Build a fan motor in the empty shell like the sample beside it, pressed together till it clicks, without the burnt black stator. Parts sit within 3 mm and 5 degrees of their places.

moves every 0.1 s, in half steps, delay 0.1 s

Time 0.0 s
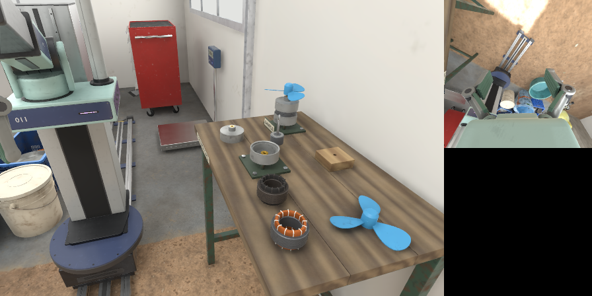C530 R444531289501600500439500421096e433481310

hold
R511506507499500498500
R526516517499498496500
R550530533496496493500
R571544547492494488500
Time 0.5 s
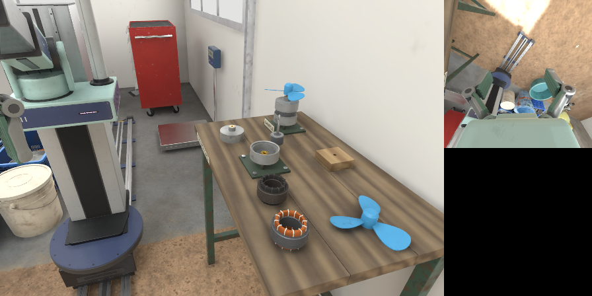C530 R447532291502600500439501421096e434482311

R586554557491492484500
R594558563490490480500
R597558565489490478500
R598558567489488476500
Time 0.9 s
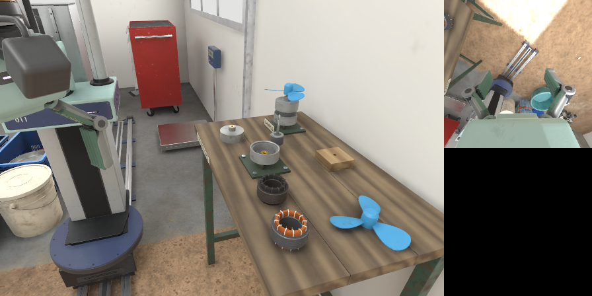C530 R462541300511599495443502418096e442490322

R598560567488488474500
R598558567486488473500
R598558567486488473500
R599558566486488473500
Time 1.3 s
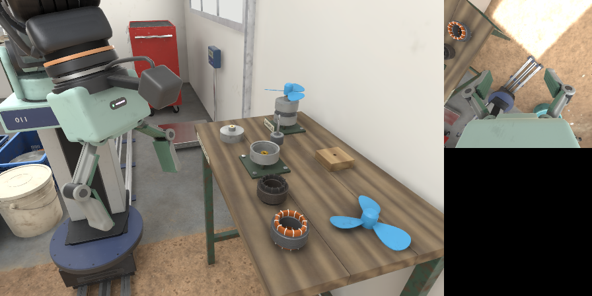C530 R476550310524596489449503414096e449501336

R599558564486486473500
R597560565486486473500
R598558567487486472500
R598558567487488472500
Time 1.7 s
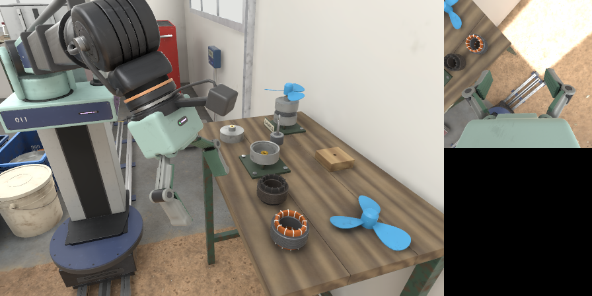C530 R493560321540590484456503410096e455513350

R598558567487488472500
R597558565486488475500
R597558565487488477500
R597560565489490478500
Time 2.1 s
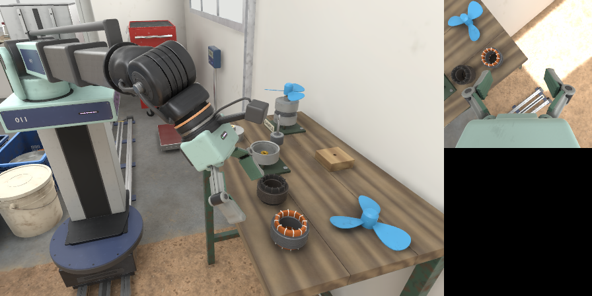C530 R512572334556580480464502407096e462527362

R593564566490492480500
R591564564490492482500
R577564554493494485500
R560560540
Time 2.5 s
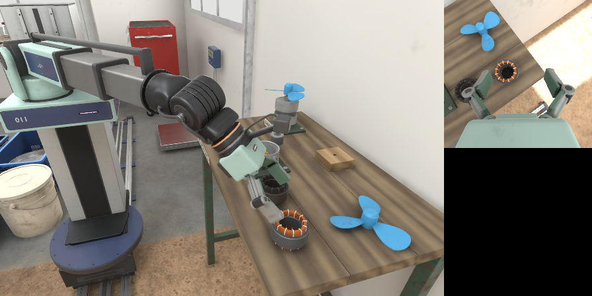C530 R528582345566572479469500405096e471540372

R537550526
R519540513
R506526506
R501516502
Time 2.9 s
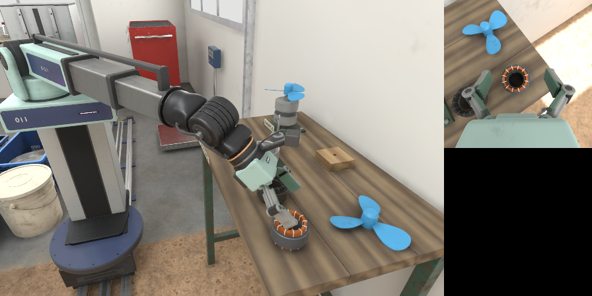C530 R535591350568570479470500405096e476550377

R500510500
hold
hold
hold
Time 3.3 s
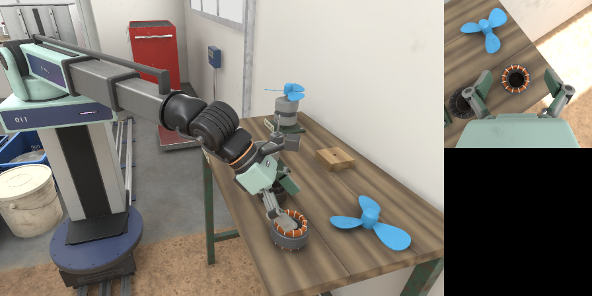C530 R535593350568570479470500405096e477552377

R501502502
R502518506
R505538511
R505556509
R504564505
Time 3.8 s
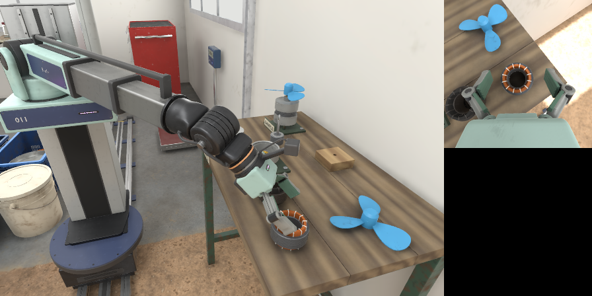C530 R535596351568570479470500405096e477554378

R501560502
R500548500
R500530500
hold
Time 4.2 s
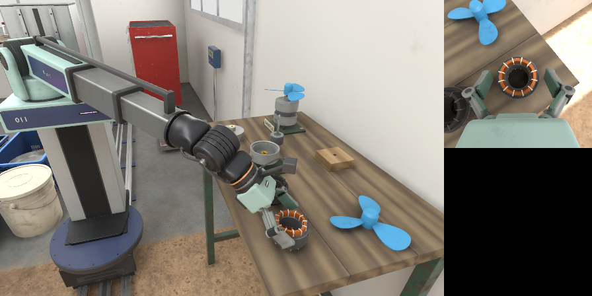C530 R536606351568570479470500405096e477563378

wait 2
R500500500500500500460
R500500500500500500460
R500500500500500500460
R500500500500500500460
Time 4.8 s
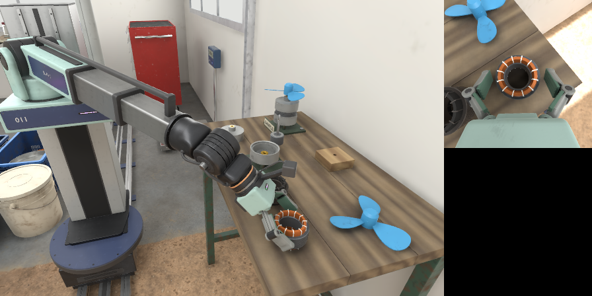C530 R536607351568570479470500405093e477564378

R500500500500500500460
R500500500500500500490
R500500500500500500490
R500500500500500500490
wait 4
R500478508
R500452521500498500500
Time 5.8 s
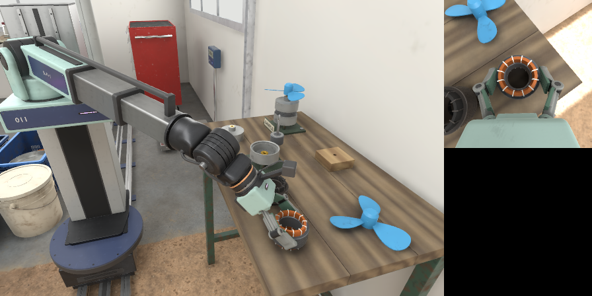C530 R536607351568570479470500405077e477564379

R498416540500496500500
R493392561499492498500
R493390580499488498500
R494398598499484498500
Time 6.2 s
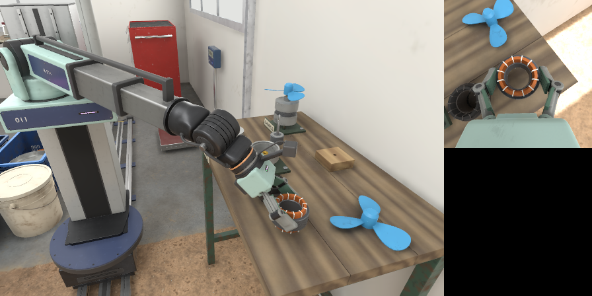C530 R535596357568570481472500404077e477555383

R495420614500482500500
R494442625500480500500
R493466636500480500500
R492482638499480498500
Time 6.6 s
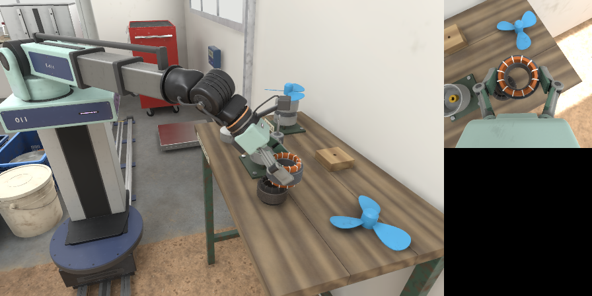C530 R535582375570570487482500402077e474543396

R492496640499480498500
R492504640500480500500
R492512638500484500500
R493518634500486500500
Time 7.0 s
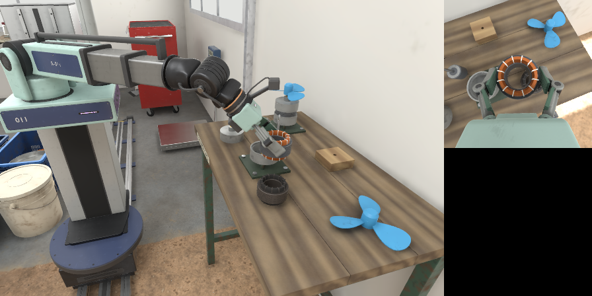C530 R534581399571570495494500400077e471542414

R493526613
R494530583
R496530549
R496526522
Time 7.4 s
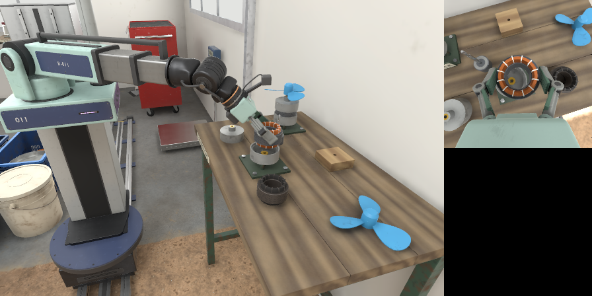C530 R533585418571570499500499400077e469546429

R498516507
R498508501
hold
hold
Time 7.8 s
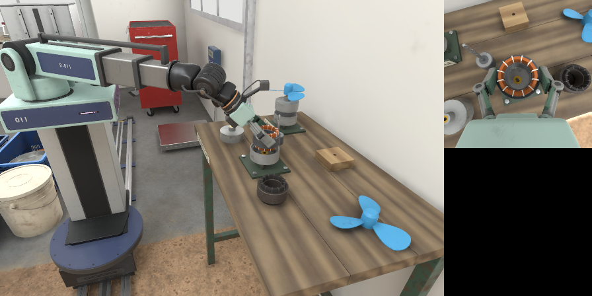C530 R533590422571570500500500400077e469549432

hold
hold
R497504503
R497514505
R497518505
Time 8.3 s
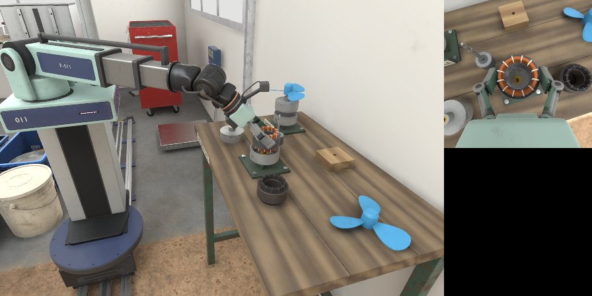C530 R533591422571570500500500400077e469550432

R497518503
R498514501
R498512501
R498510501
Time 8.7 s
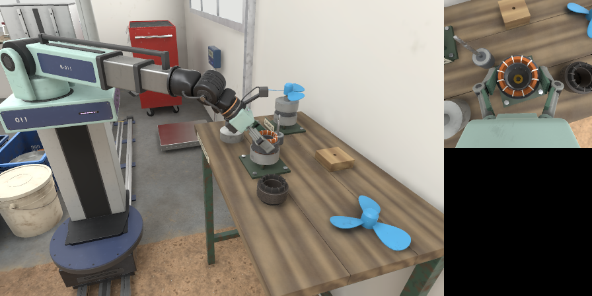C530 R532595422571570500500500400077e469553432

R498510501
hold
hold
R500504500500498500519
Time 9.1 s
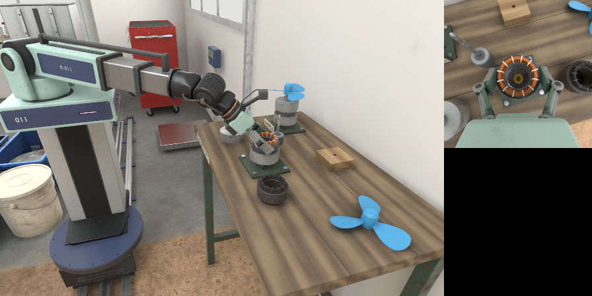C530 R532596423572570500500500400077e469554432

R500500500
hold
hold
hold
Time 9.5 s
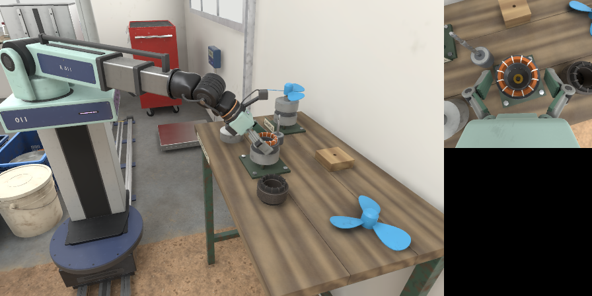C530 R532596422572570501501500400096e469554432

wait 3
R500474500
R501446502500500500460
R502410508498496501460
R507386515499492502460
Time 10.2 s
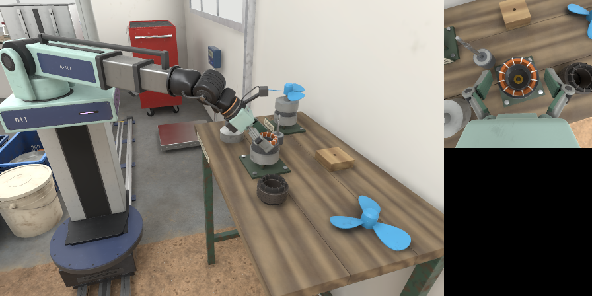C530 R532594423572570501501500400096e469551432

R518376530501488502460
R528382550501488502500
R544418576501488502500
R554460594501488502500
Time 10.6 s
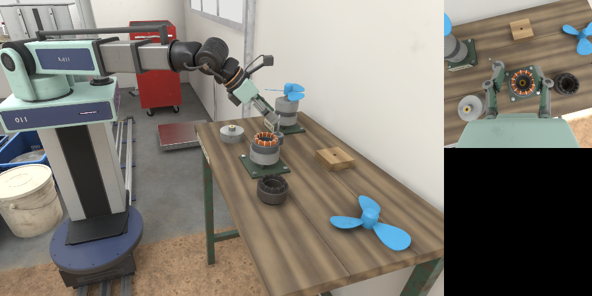C530 R535572427571571504506500400056e471534434

R548508584
R535538560500494500500
R516546533
R507538515
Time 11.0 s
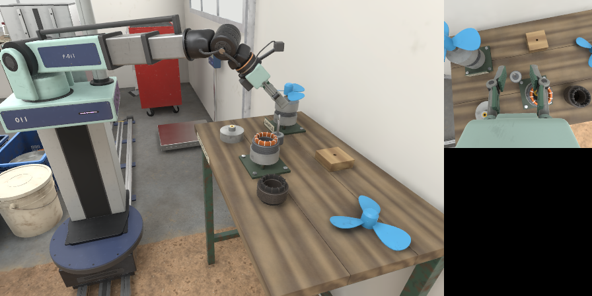C530 R543570441569572508511500401046e479532443

R501524504
R500512500
R500506500
hold
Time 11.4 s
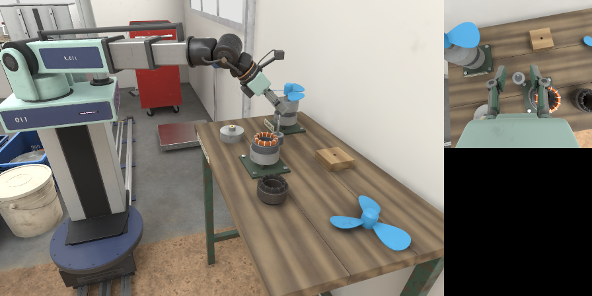C530 R544575443570571508512500401046e480536445

hold
hold
R500522500
R501544502500500500486
R501564502
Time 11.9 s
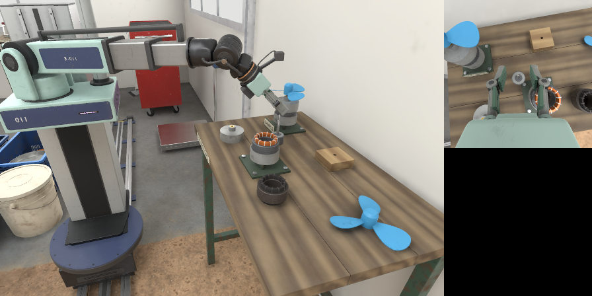C530 R544576443570571508512500401046e480537445

R501568502
R499562502
R500550500
R500532500
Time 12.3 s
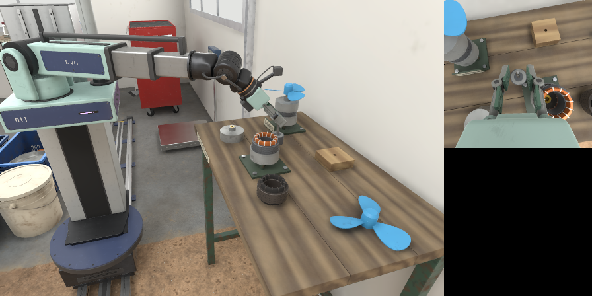C530 R544587443570571508512500401032e480546445

R500514500
hold
hold
hold
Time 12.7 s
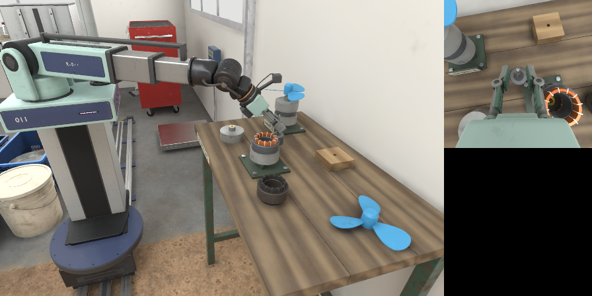C530 R544591443570571508512500401032e480550445

R500500500500500500468
hold
hold
hold
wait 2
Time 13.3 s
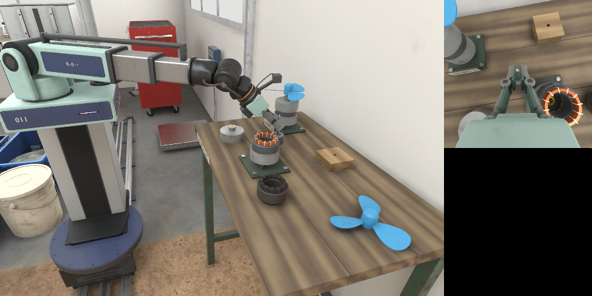C530 R544591443570571508512500401007e480550445

hold
hold
R499480498
R497458497
R496438493500502500500
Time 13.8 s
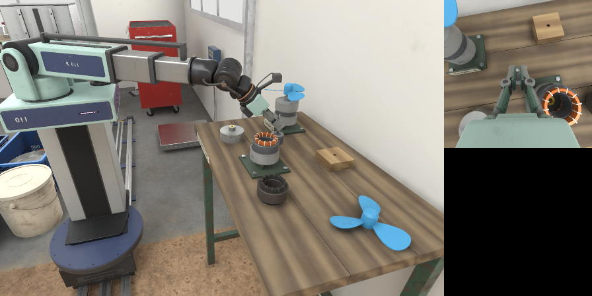C530 R544590443569571508512500401007e480549445

R493426490500504500500
R488412483500506500500
R484396474500508500500
R473384460500510500500
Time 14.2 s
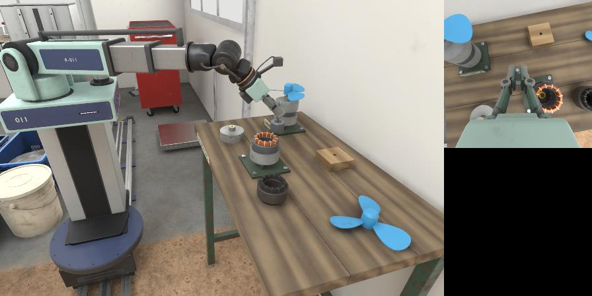C530 R543579441569572507510500401007e479539444

R465386446499512498500
R452418425501512498500
R447460414499510498500
R455510426
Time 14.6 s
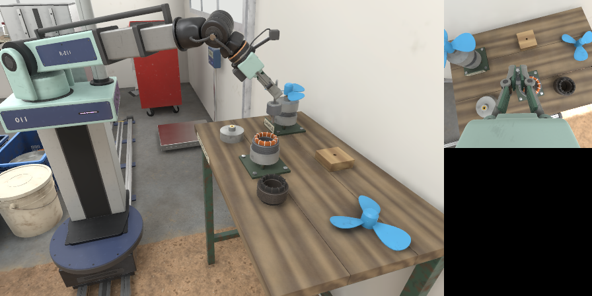C530 R536560431570572502503500400007e474524439

R471542452500504500500
R485548479
R493540492
R497522497
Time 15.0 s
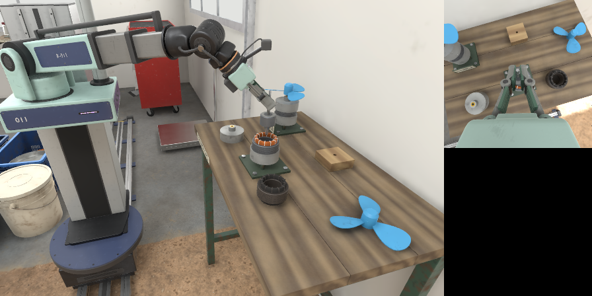C530 R531565423570571501501500400007e468528432

R498512501
R500504500
hold
hold
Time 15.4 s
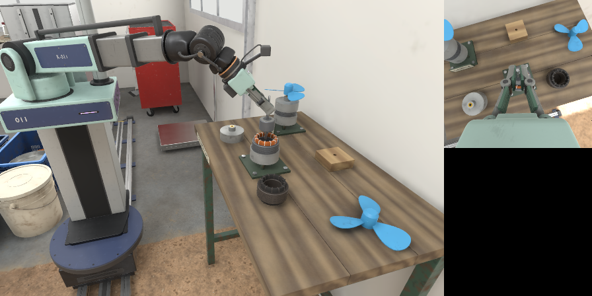C530 R531568423570572501501500400007e468530432

R500514500
R500530500
R500542500
R498542501
R498538501
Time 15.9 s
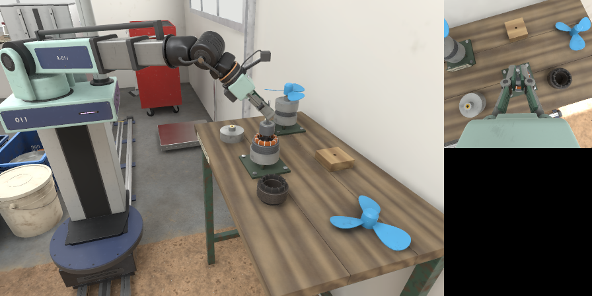C530 R531573423570572501501500400007e468534432

R498534501
R498532501
R498530501
R500528500
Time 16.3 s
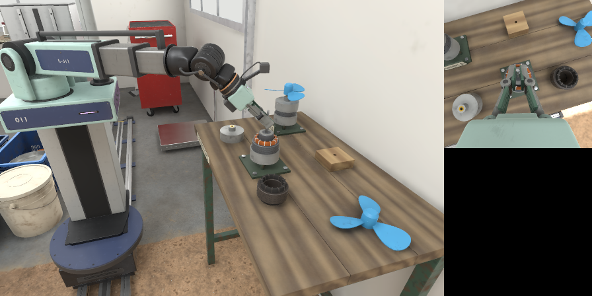C530 R531579423570572501501500400007e468540432

R500526500
R500522500
R498516501
hold
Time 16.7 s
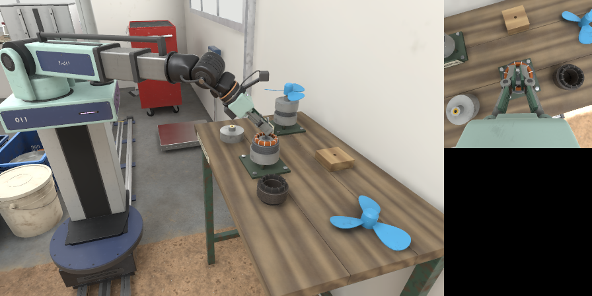C530 R531584423570572501501500400007e468544432

R498504501
hold
hold
R500502500500500500539
R500500500
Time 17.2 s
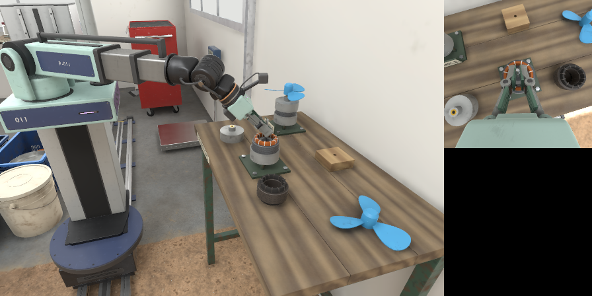C530 R531585423570571501501500400007e468545432

hold
hold
hold
hold
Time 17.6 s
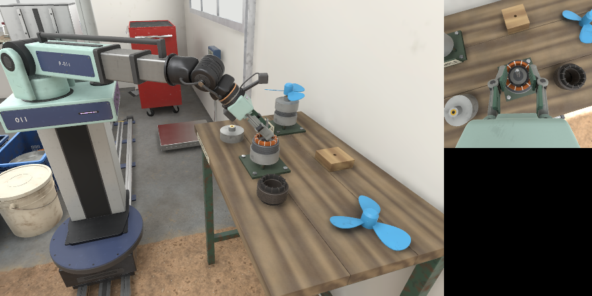C530 R531585423570571501501500400047e468545432

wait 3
R484488501500500500514
R466476506
R443462519501496502500
R430456538501492502500
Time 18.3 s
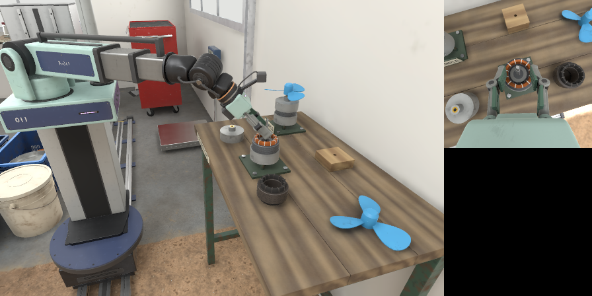C530 R529584423570571501501500400047e466543432

R427466564499488502500
R434482587499486502500
R448504604501484502500
R463520612501484502500
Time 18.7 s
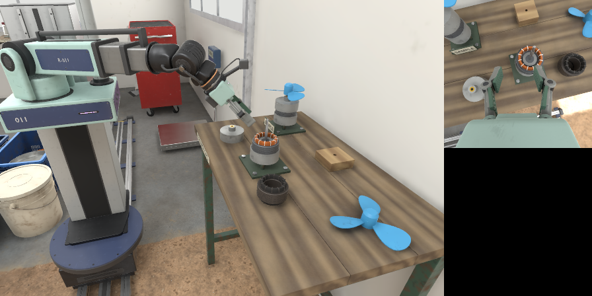C530 R518578430569572504505500400060e455538439

R472532615501482502500
R478538613501482502500
R481546608501484502500
R484552599501488502500
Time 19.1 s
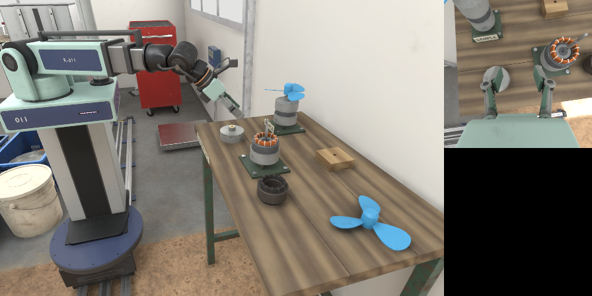C530 R512581449568573510515500401060e449541452

R488556577501492502500
R492554550
R495546526
R497536511
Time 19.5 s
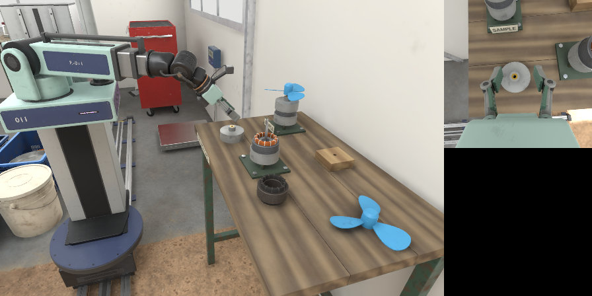C530 R509591466566574515522500402060e447549462

R499522502
R500514500
hold
hold
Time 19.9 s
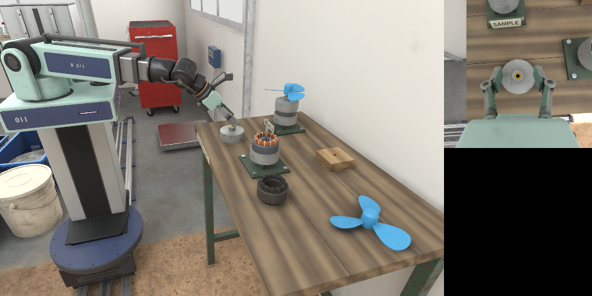C530 R509596467566574515522500402060e447553463

hold
R498514501500500500490
R497528503
R497536503
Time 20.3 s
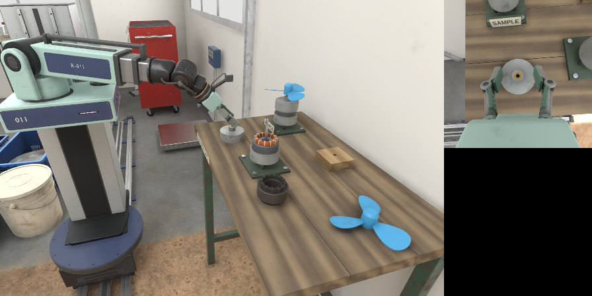C530 R509598467566574515522500402060e447553463

R499530502
R500520500
hold
hold
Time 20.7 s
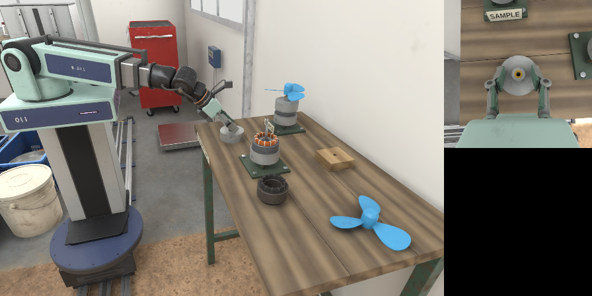C530 R508602468566574515522500402050e446557463

hold
R500500500500500500460
R500500500500500500460
R500500500500500500460
R500500500500500500463
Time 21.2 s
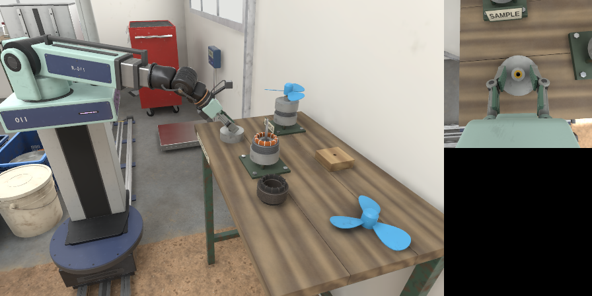C530 R508603467566574515522500402037e447558463

hold
hold
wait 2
R502482493
R506460486
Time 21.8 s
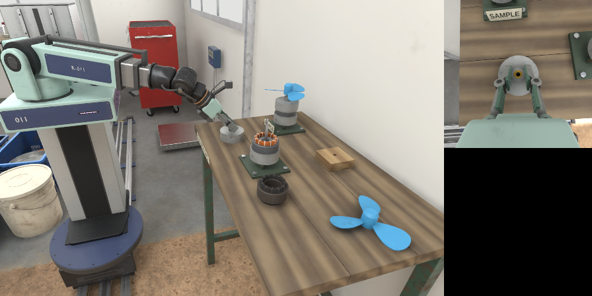C530 R508603467566574515522500402025e447558463

R513430473500502500500
R520410463500506500500
R525396453499508498500
R526392448499512498500
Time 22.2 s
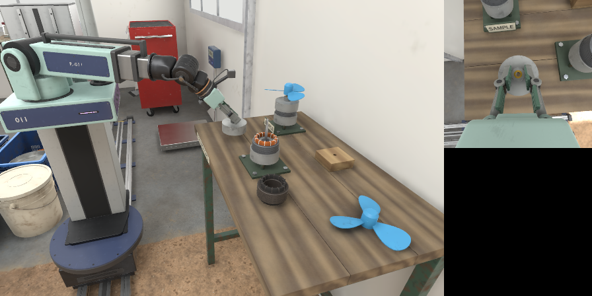C530 R510593464566574514521500402025e448550461

R529392443499514498500
R531394438500514500500
R535400431500514500500
R539408423500514500500
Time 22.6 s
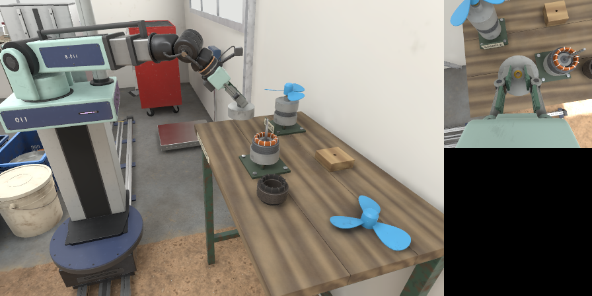C530 R515575454567574509514500401025e453535455

R542424412499514498500
R548440404499514498500
R550464397499514498500
R553482398500512500500
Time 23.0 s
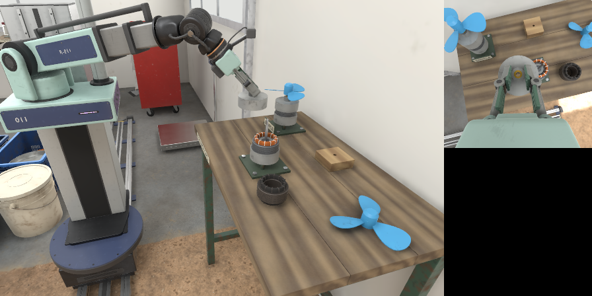C530 R523560438568574503505500400025e460523445

R543506416
R533520436
R516528464
R507526483
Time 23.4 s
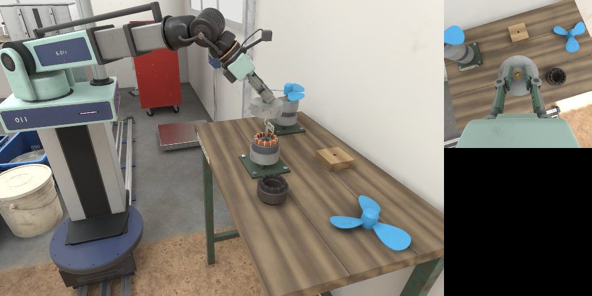C530 R530560425568574501501500400025e469522433

R501520496
R500512500
hold
hold
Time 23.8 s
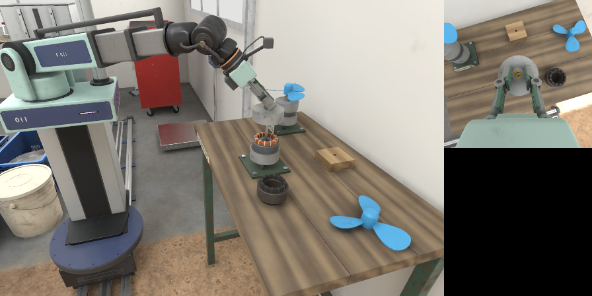C530 R531564423568574500501500400025e470526432

hold
R500510500
R500522500
R500530500
R498532501
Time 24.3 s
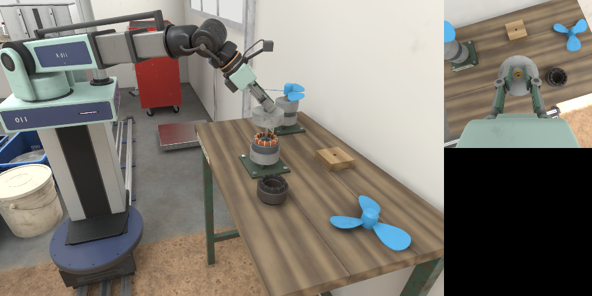C530 R531567423568574500501500400025e470527432

R498532501
R500532500
R500530500
R500530500
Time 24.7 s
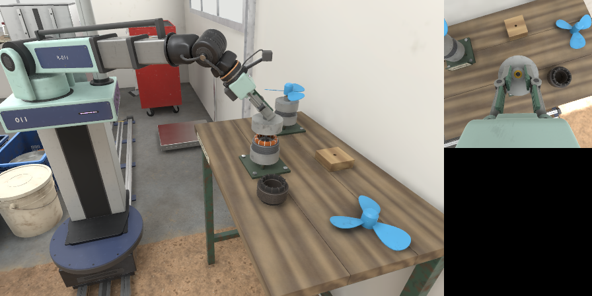C530 R531572423568574500501500400025e469532432

R500532500
R500532500
R498532501
R498530501
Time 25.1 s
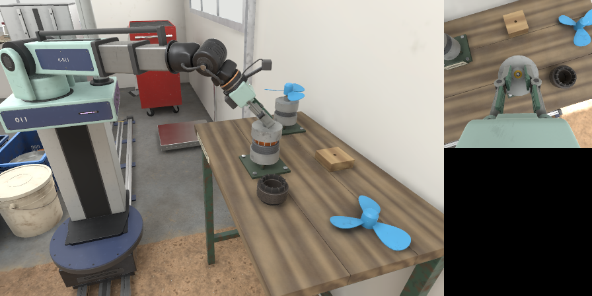C530 R531578423568574500501500400025e470537432

R500526500
R500522500
R500520500
R500520500
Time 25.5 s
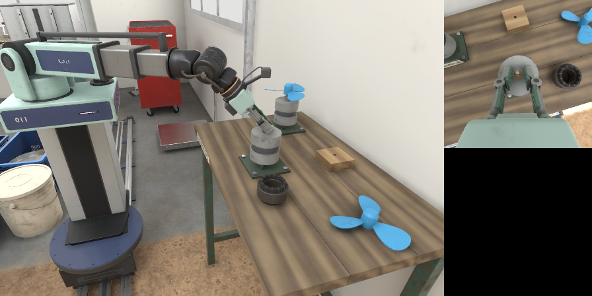C530 R531582423568574500501500400025e469541432

R500522500
R500528500
hold
R500528500
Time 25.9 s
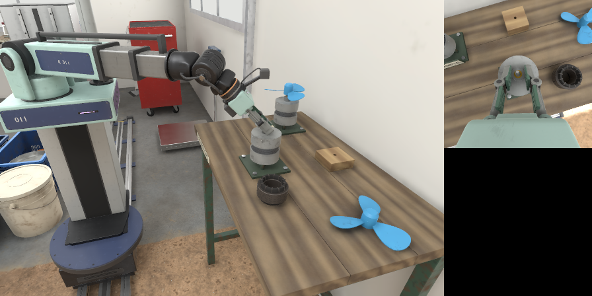C530 R531583423569572500500500400025e469542432

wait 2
R500514500
R500504500
R500500500
R500496500
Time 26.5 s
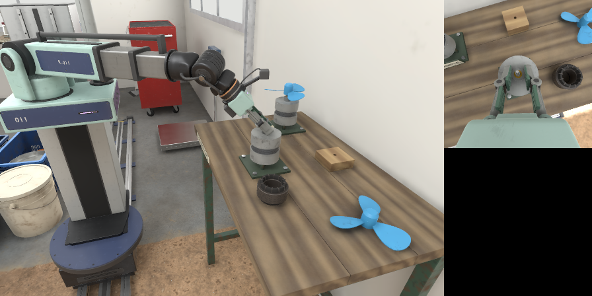C530 R531583423569572500500500400025e469542432

hold
R500496500
hold
hold
R500498500500500500535
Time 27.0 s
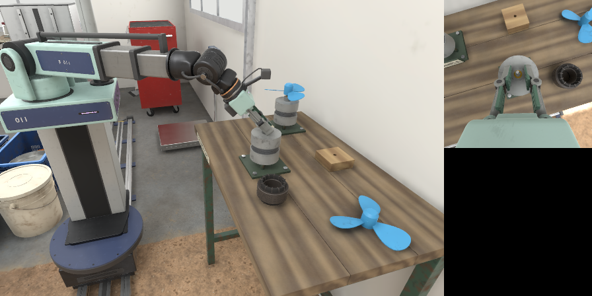C530 R531583423568574500500500400025e469541432

R500500500
hold
hold
hold
hold
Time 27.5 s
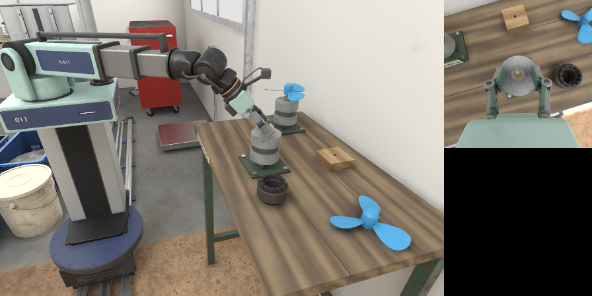C530 R531582423568574500500500400052e470541432

hold
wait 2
R500478500
R503454497
R510422486
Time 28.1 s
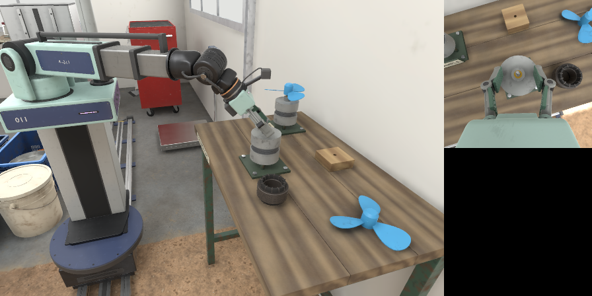C530 R531582423568574500500500400060e469541432

R522404475499502498500
R539412450499504498500
R558434430499506496500
R572474413501508496500
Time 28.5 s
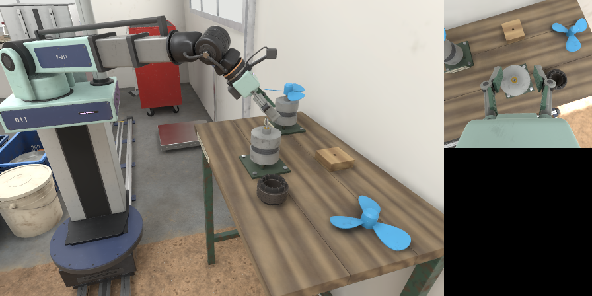C530 R534568419568573499499500400060e473529429

R578508405501508496500
R579532403501508496500
R578548405499508496500
R576554406499510496500
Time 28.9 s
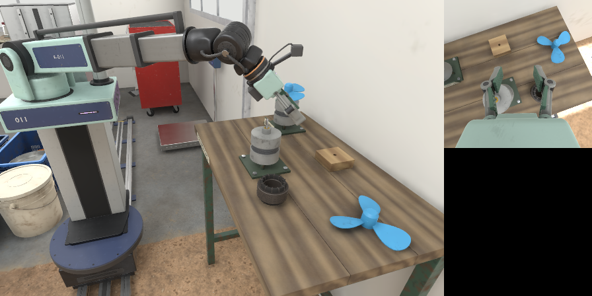C530 R547566403569572497495500400060e485528416

R574556406499510496500
R574556406498508494500
R574556406498508494500
R575558408499508496500
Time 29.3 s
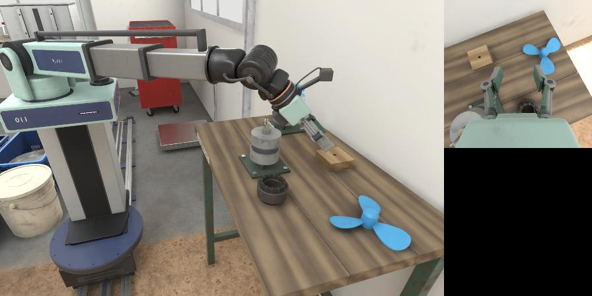C530 R560575387571570493490500401060e498537403

R575560410499508496500
R573562411
R566564415499506498500
R554562431
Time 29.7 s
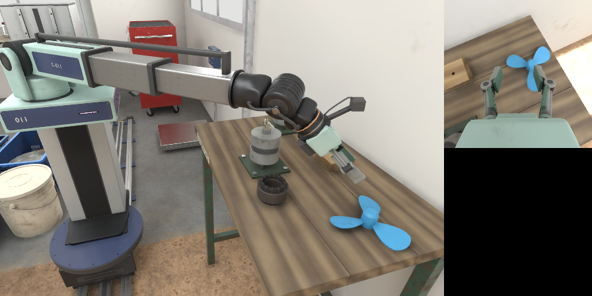C530 R573586372572568490486500401060e510547390

R541556450
R523546472
R510534486
R501520496
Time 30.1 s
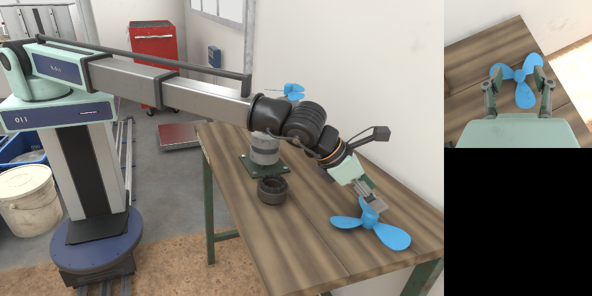C530 R581596362572568488484500401060e518556381

R500512500
hold
R500504500
hold
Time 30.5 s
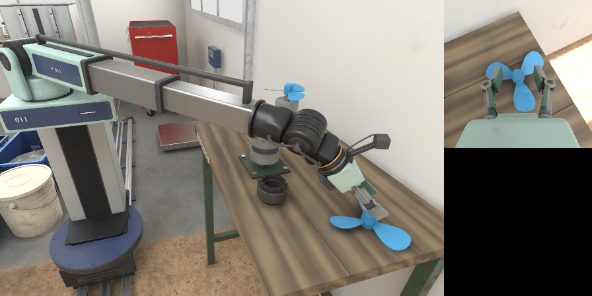C530 R581598361572568488484500401060e519558381

hold
hold
R501518502500500500496
R502534501
R502542501
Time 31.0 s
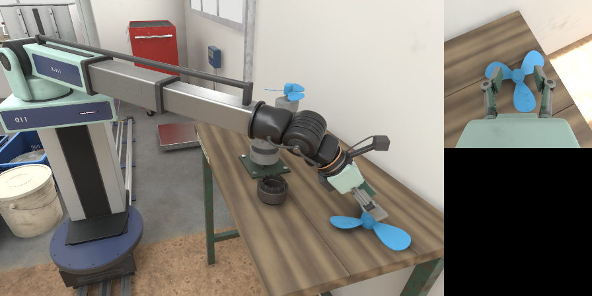C530 R581600361572568488484500401060e519559381

R502536501
R500524500
hold
hold
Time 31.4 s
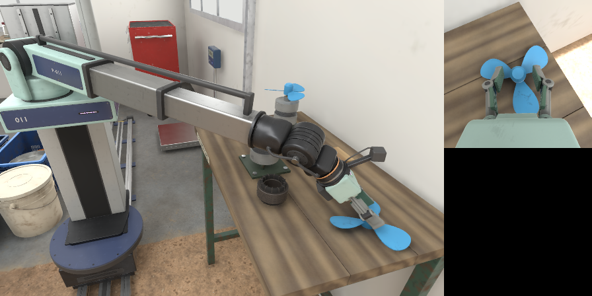C530 R582606361572568488484500401056e519564381

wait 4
R501500502500500500460
R501500502500500500460
R500500500500500500460
hold
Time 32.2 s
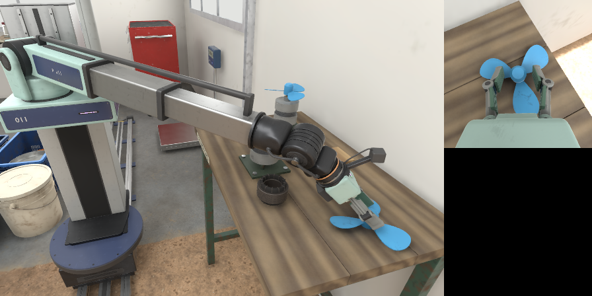C530 R582606361572568488484500401050e519565381

R500500500500500500460
R500500500
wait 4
R494482508
R484460517
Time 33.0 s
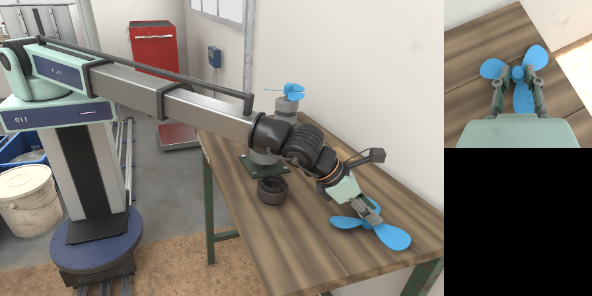C530 R582606361572568488484500401031e519565381

R471434534500498500500
R460418548
R453408558500496500500
R448406564500494500500
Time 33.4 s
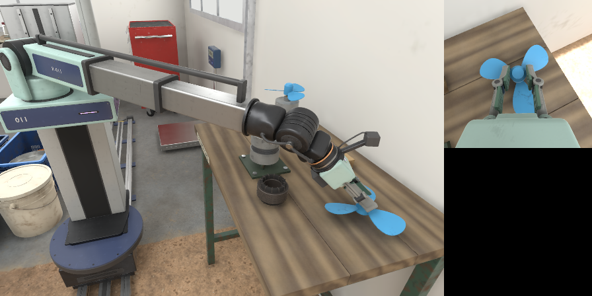C530 R578597366572568489485500401031e515557385

R447404566500492500500
R444408569500492500500
R440412572502492499500
R437418575502492499500
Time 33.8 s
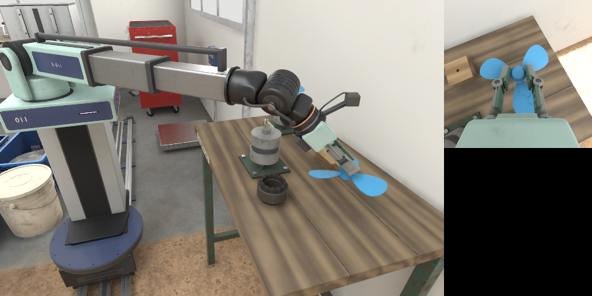C530 R568581377573568491488499401031e505542394

R434426579500490500500
R431434584500490500500
R427444589500490500500
R425454592500492500500
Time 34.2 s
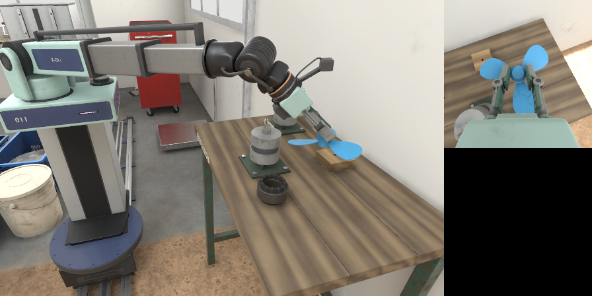C530 R557568391573568495494500400031e494531405

R422466595500492500500
R420474595500492500500
R421486597
R423494592502494499500
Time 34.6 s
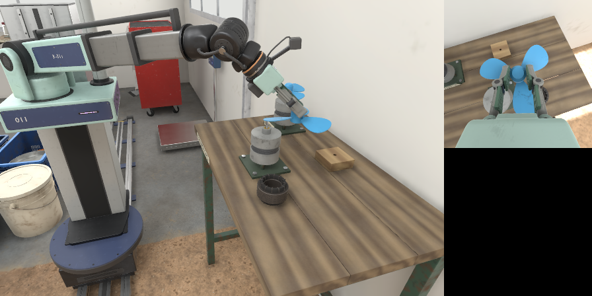C530 R544561407573568498498500400031e480525418

R436506578
R451518559
R471526534
R486526515
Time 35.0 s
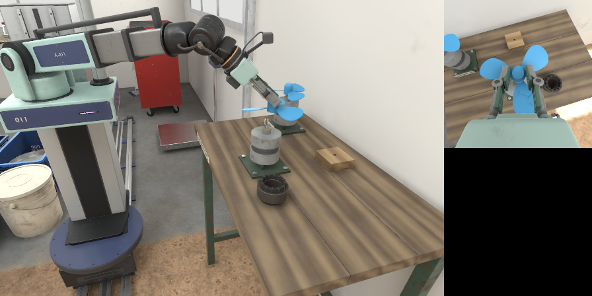C530 R532561421573568501501500400031e468526430

R497520503
R500512500
hold
R500502500
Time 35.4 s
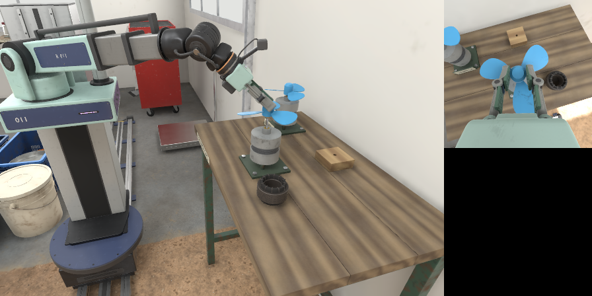C530 R531565423573568501501500400031e466529432

hold
hold
R500508500
R500516500
R500520500
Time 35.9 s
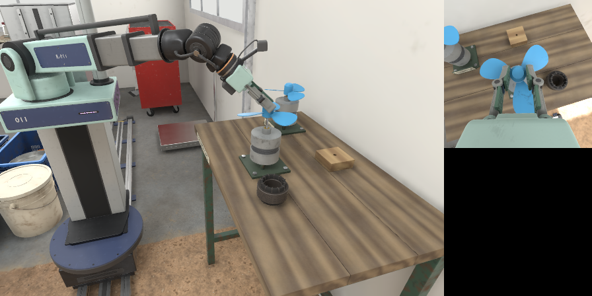C530 R531566423573568501501500400031e466530432

R500522500
R500520500
R500522500
R500520500
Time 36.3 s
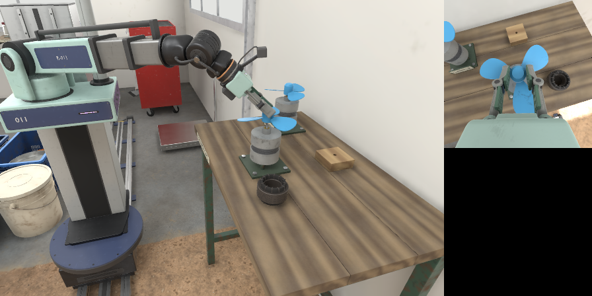C530 R531569423573568501501500400031e466533432

R500520500
R500520500
R500520500
R501524502
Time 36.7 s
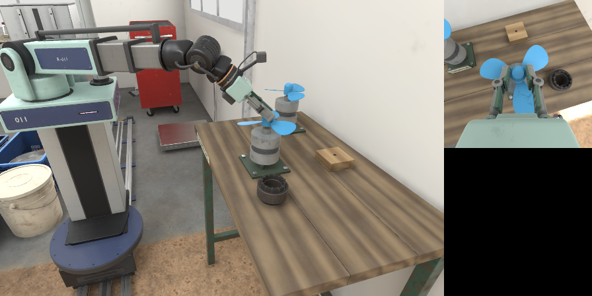C530 R531572423574568501501500400031e466535432

R500530500
R500530500
hold
hold
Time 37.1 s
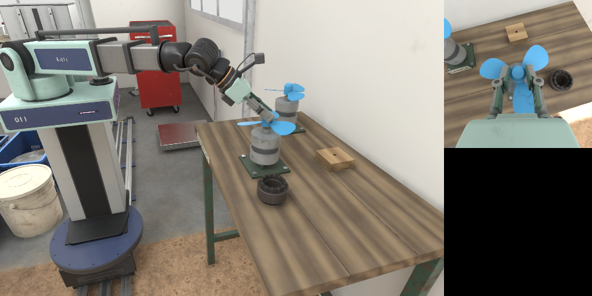C530 R530573423575566501501500400031e465537432

hold
R502514499
R502504499
R502500499
R500498500
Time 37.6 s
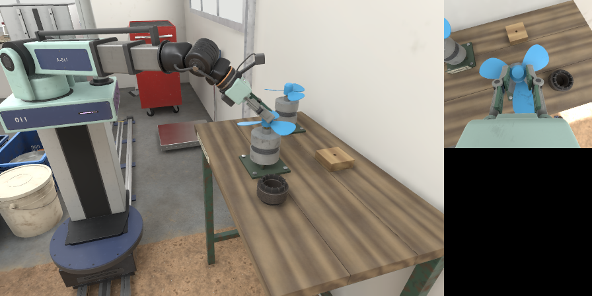C530 R531573423575567501501500400031e465537432

hold
hold
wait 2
R500498500500500500529
hold
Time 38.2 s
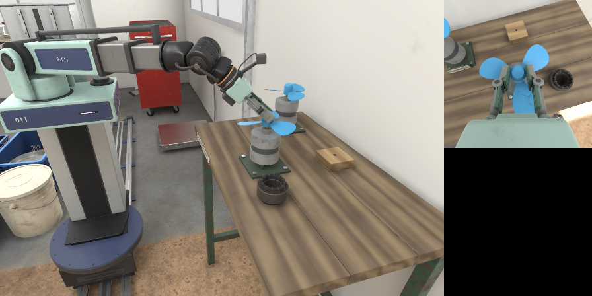C530 R531573423573568501501500400031e466536432

hold
hold
hold
hold
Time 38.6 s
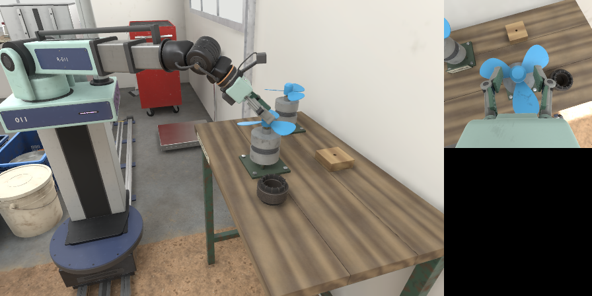C530 R531572423574568501501500400060e466536432

R496490501500500500536
R488472502
R475448499
R458428498
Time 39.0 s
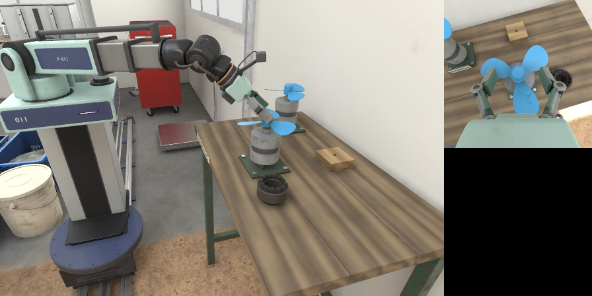C530 R530571423573568501501500400093e465534432

R441418499
R429418501
R431428500
R444446500
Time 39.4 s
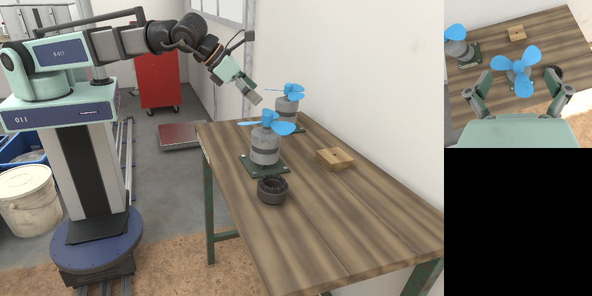C530 R521558423573568501501500400096e457524432

R462464499
hold
hold
hold
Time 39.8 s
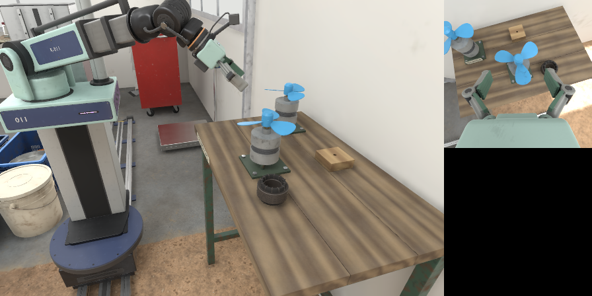C530 R513550423573568501501500400096e450517432

R500500500
hold
hold
hold
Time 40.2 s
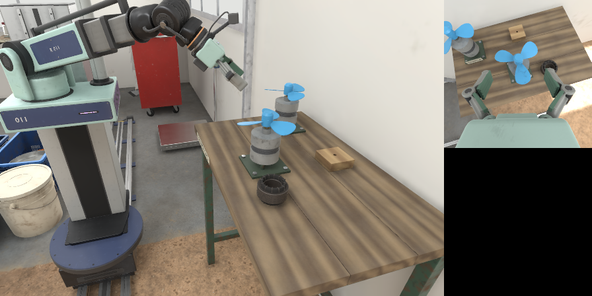C530 R513550422573568501501500400096e449517432

hold
hold
hold
hold
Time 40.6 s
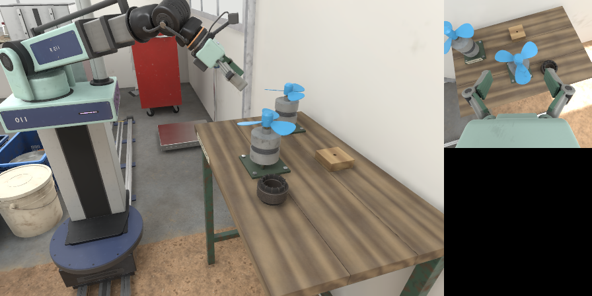C530 R513550422573568501501500400096e449517432

done
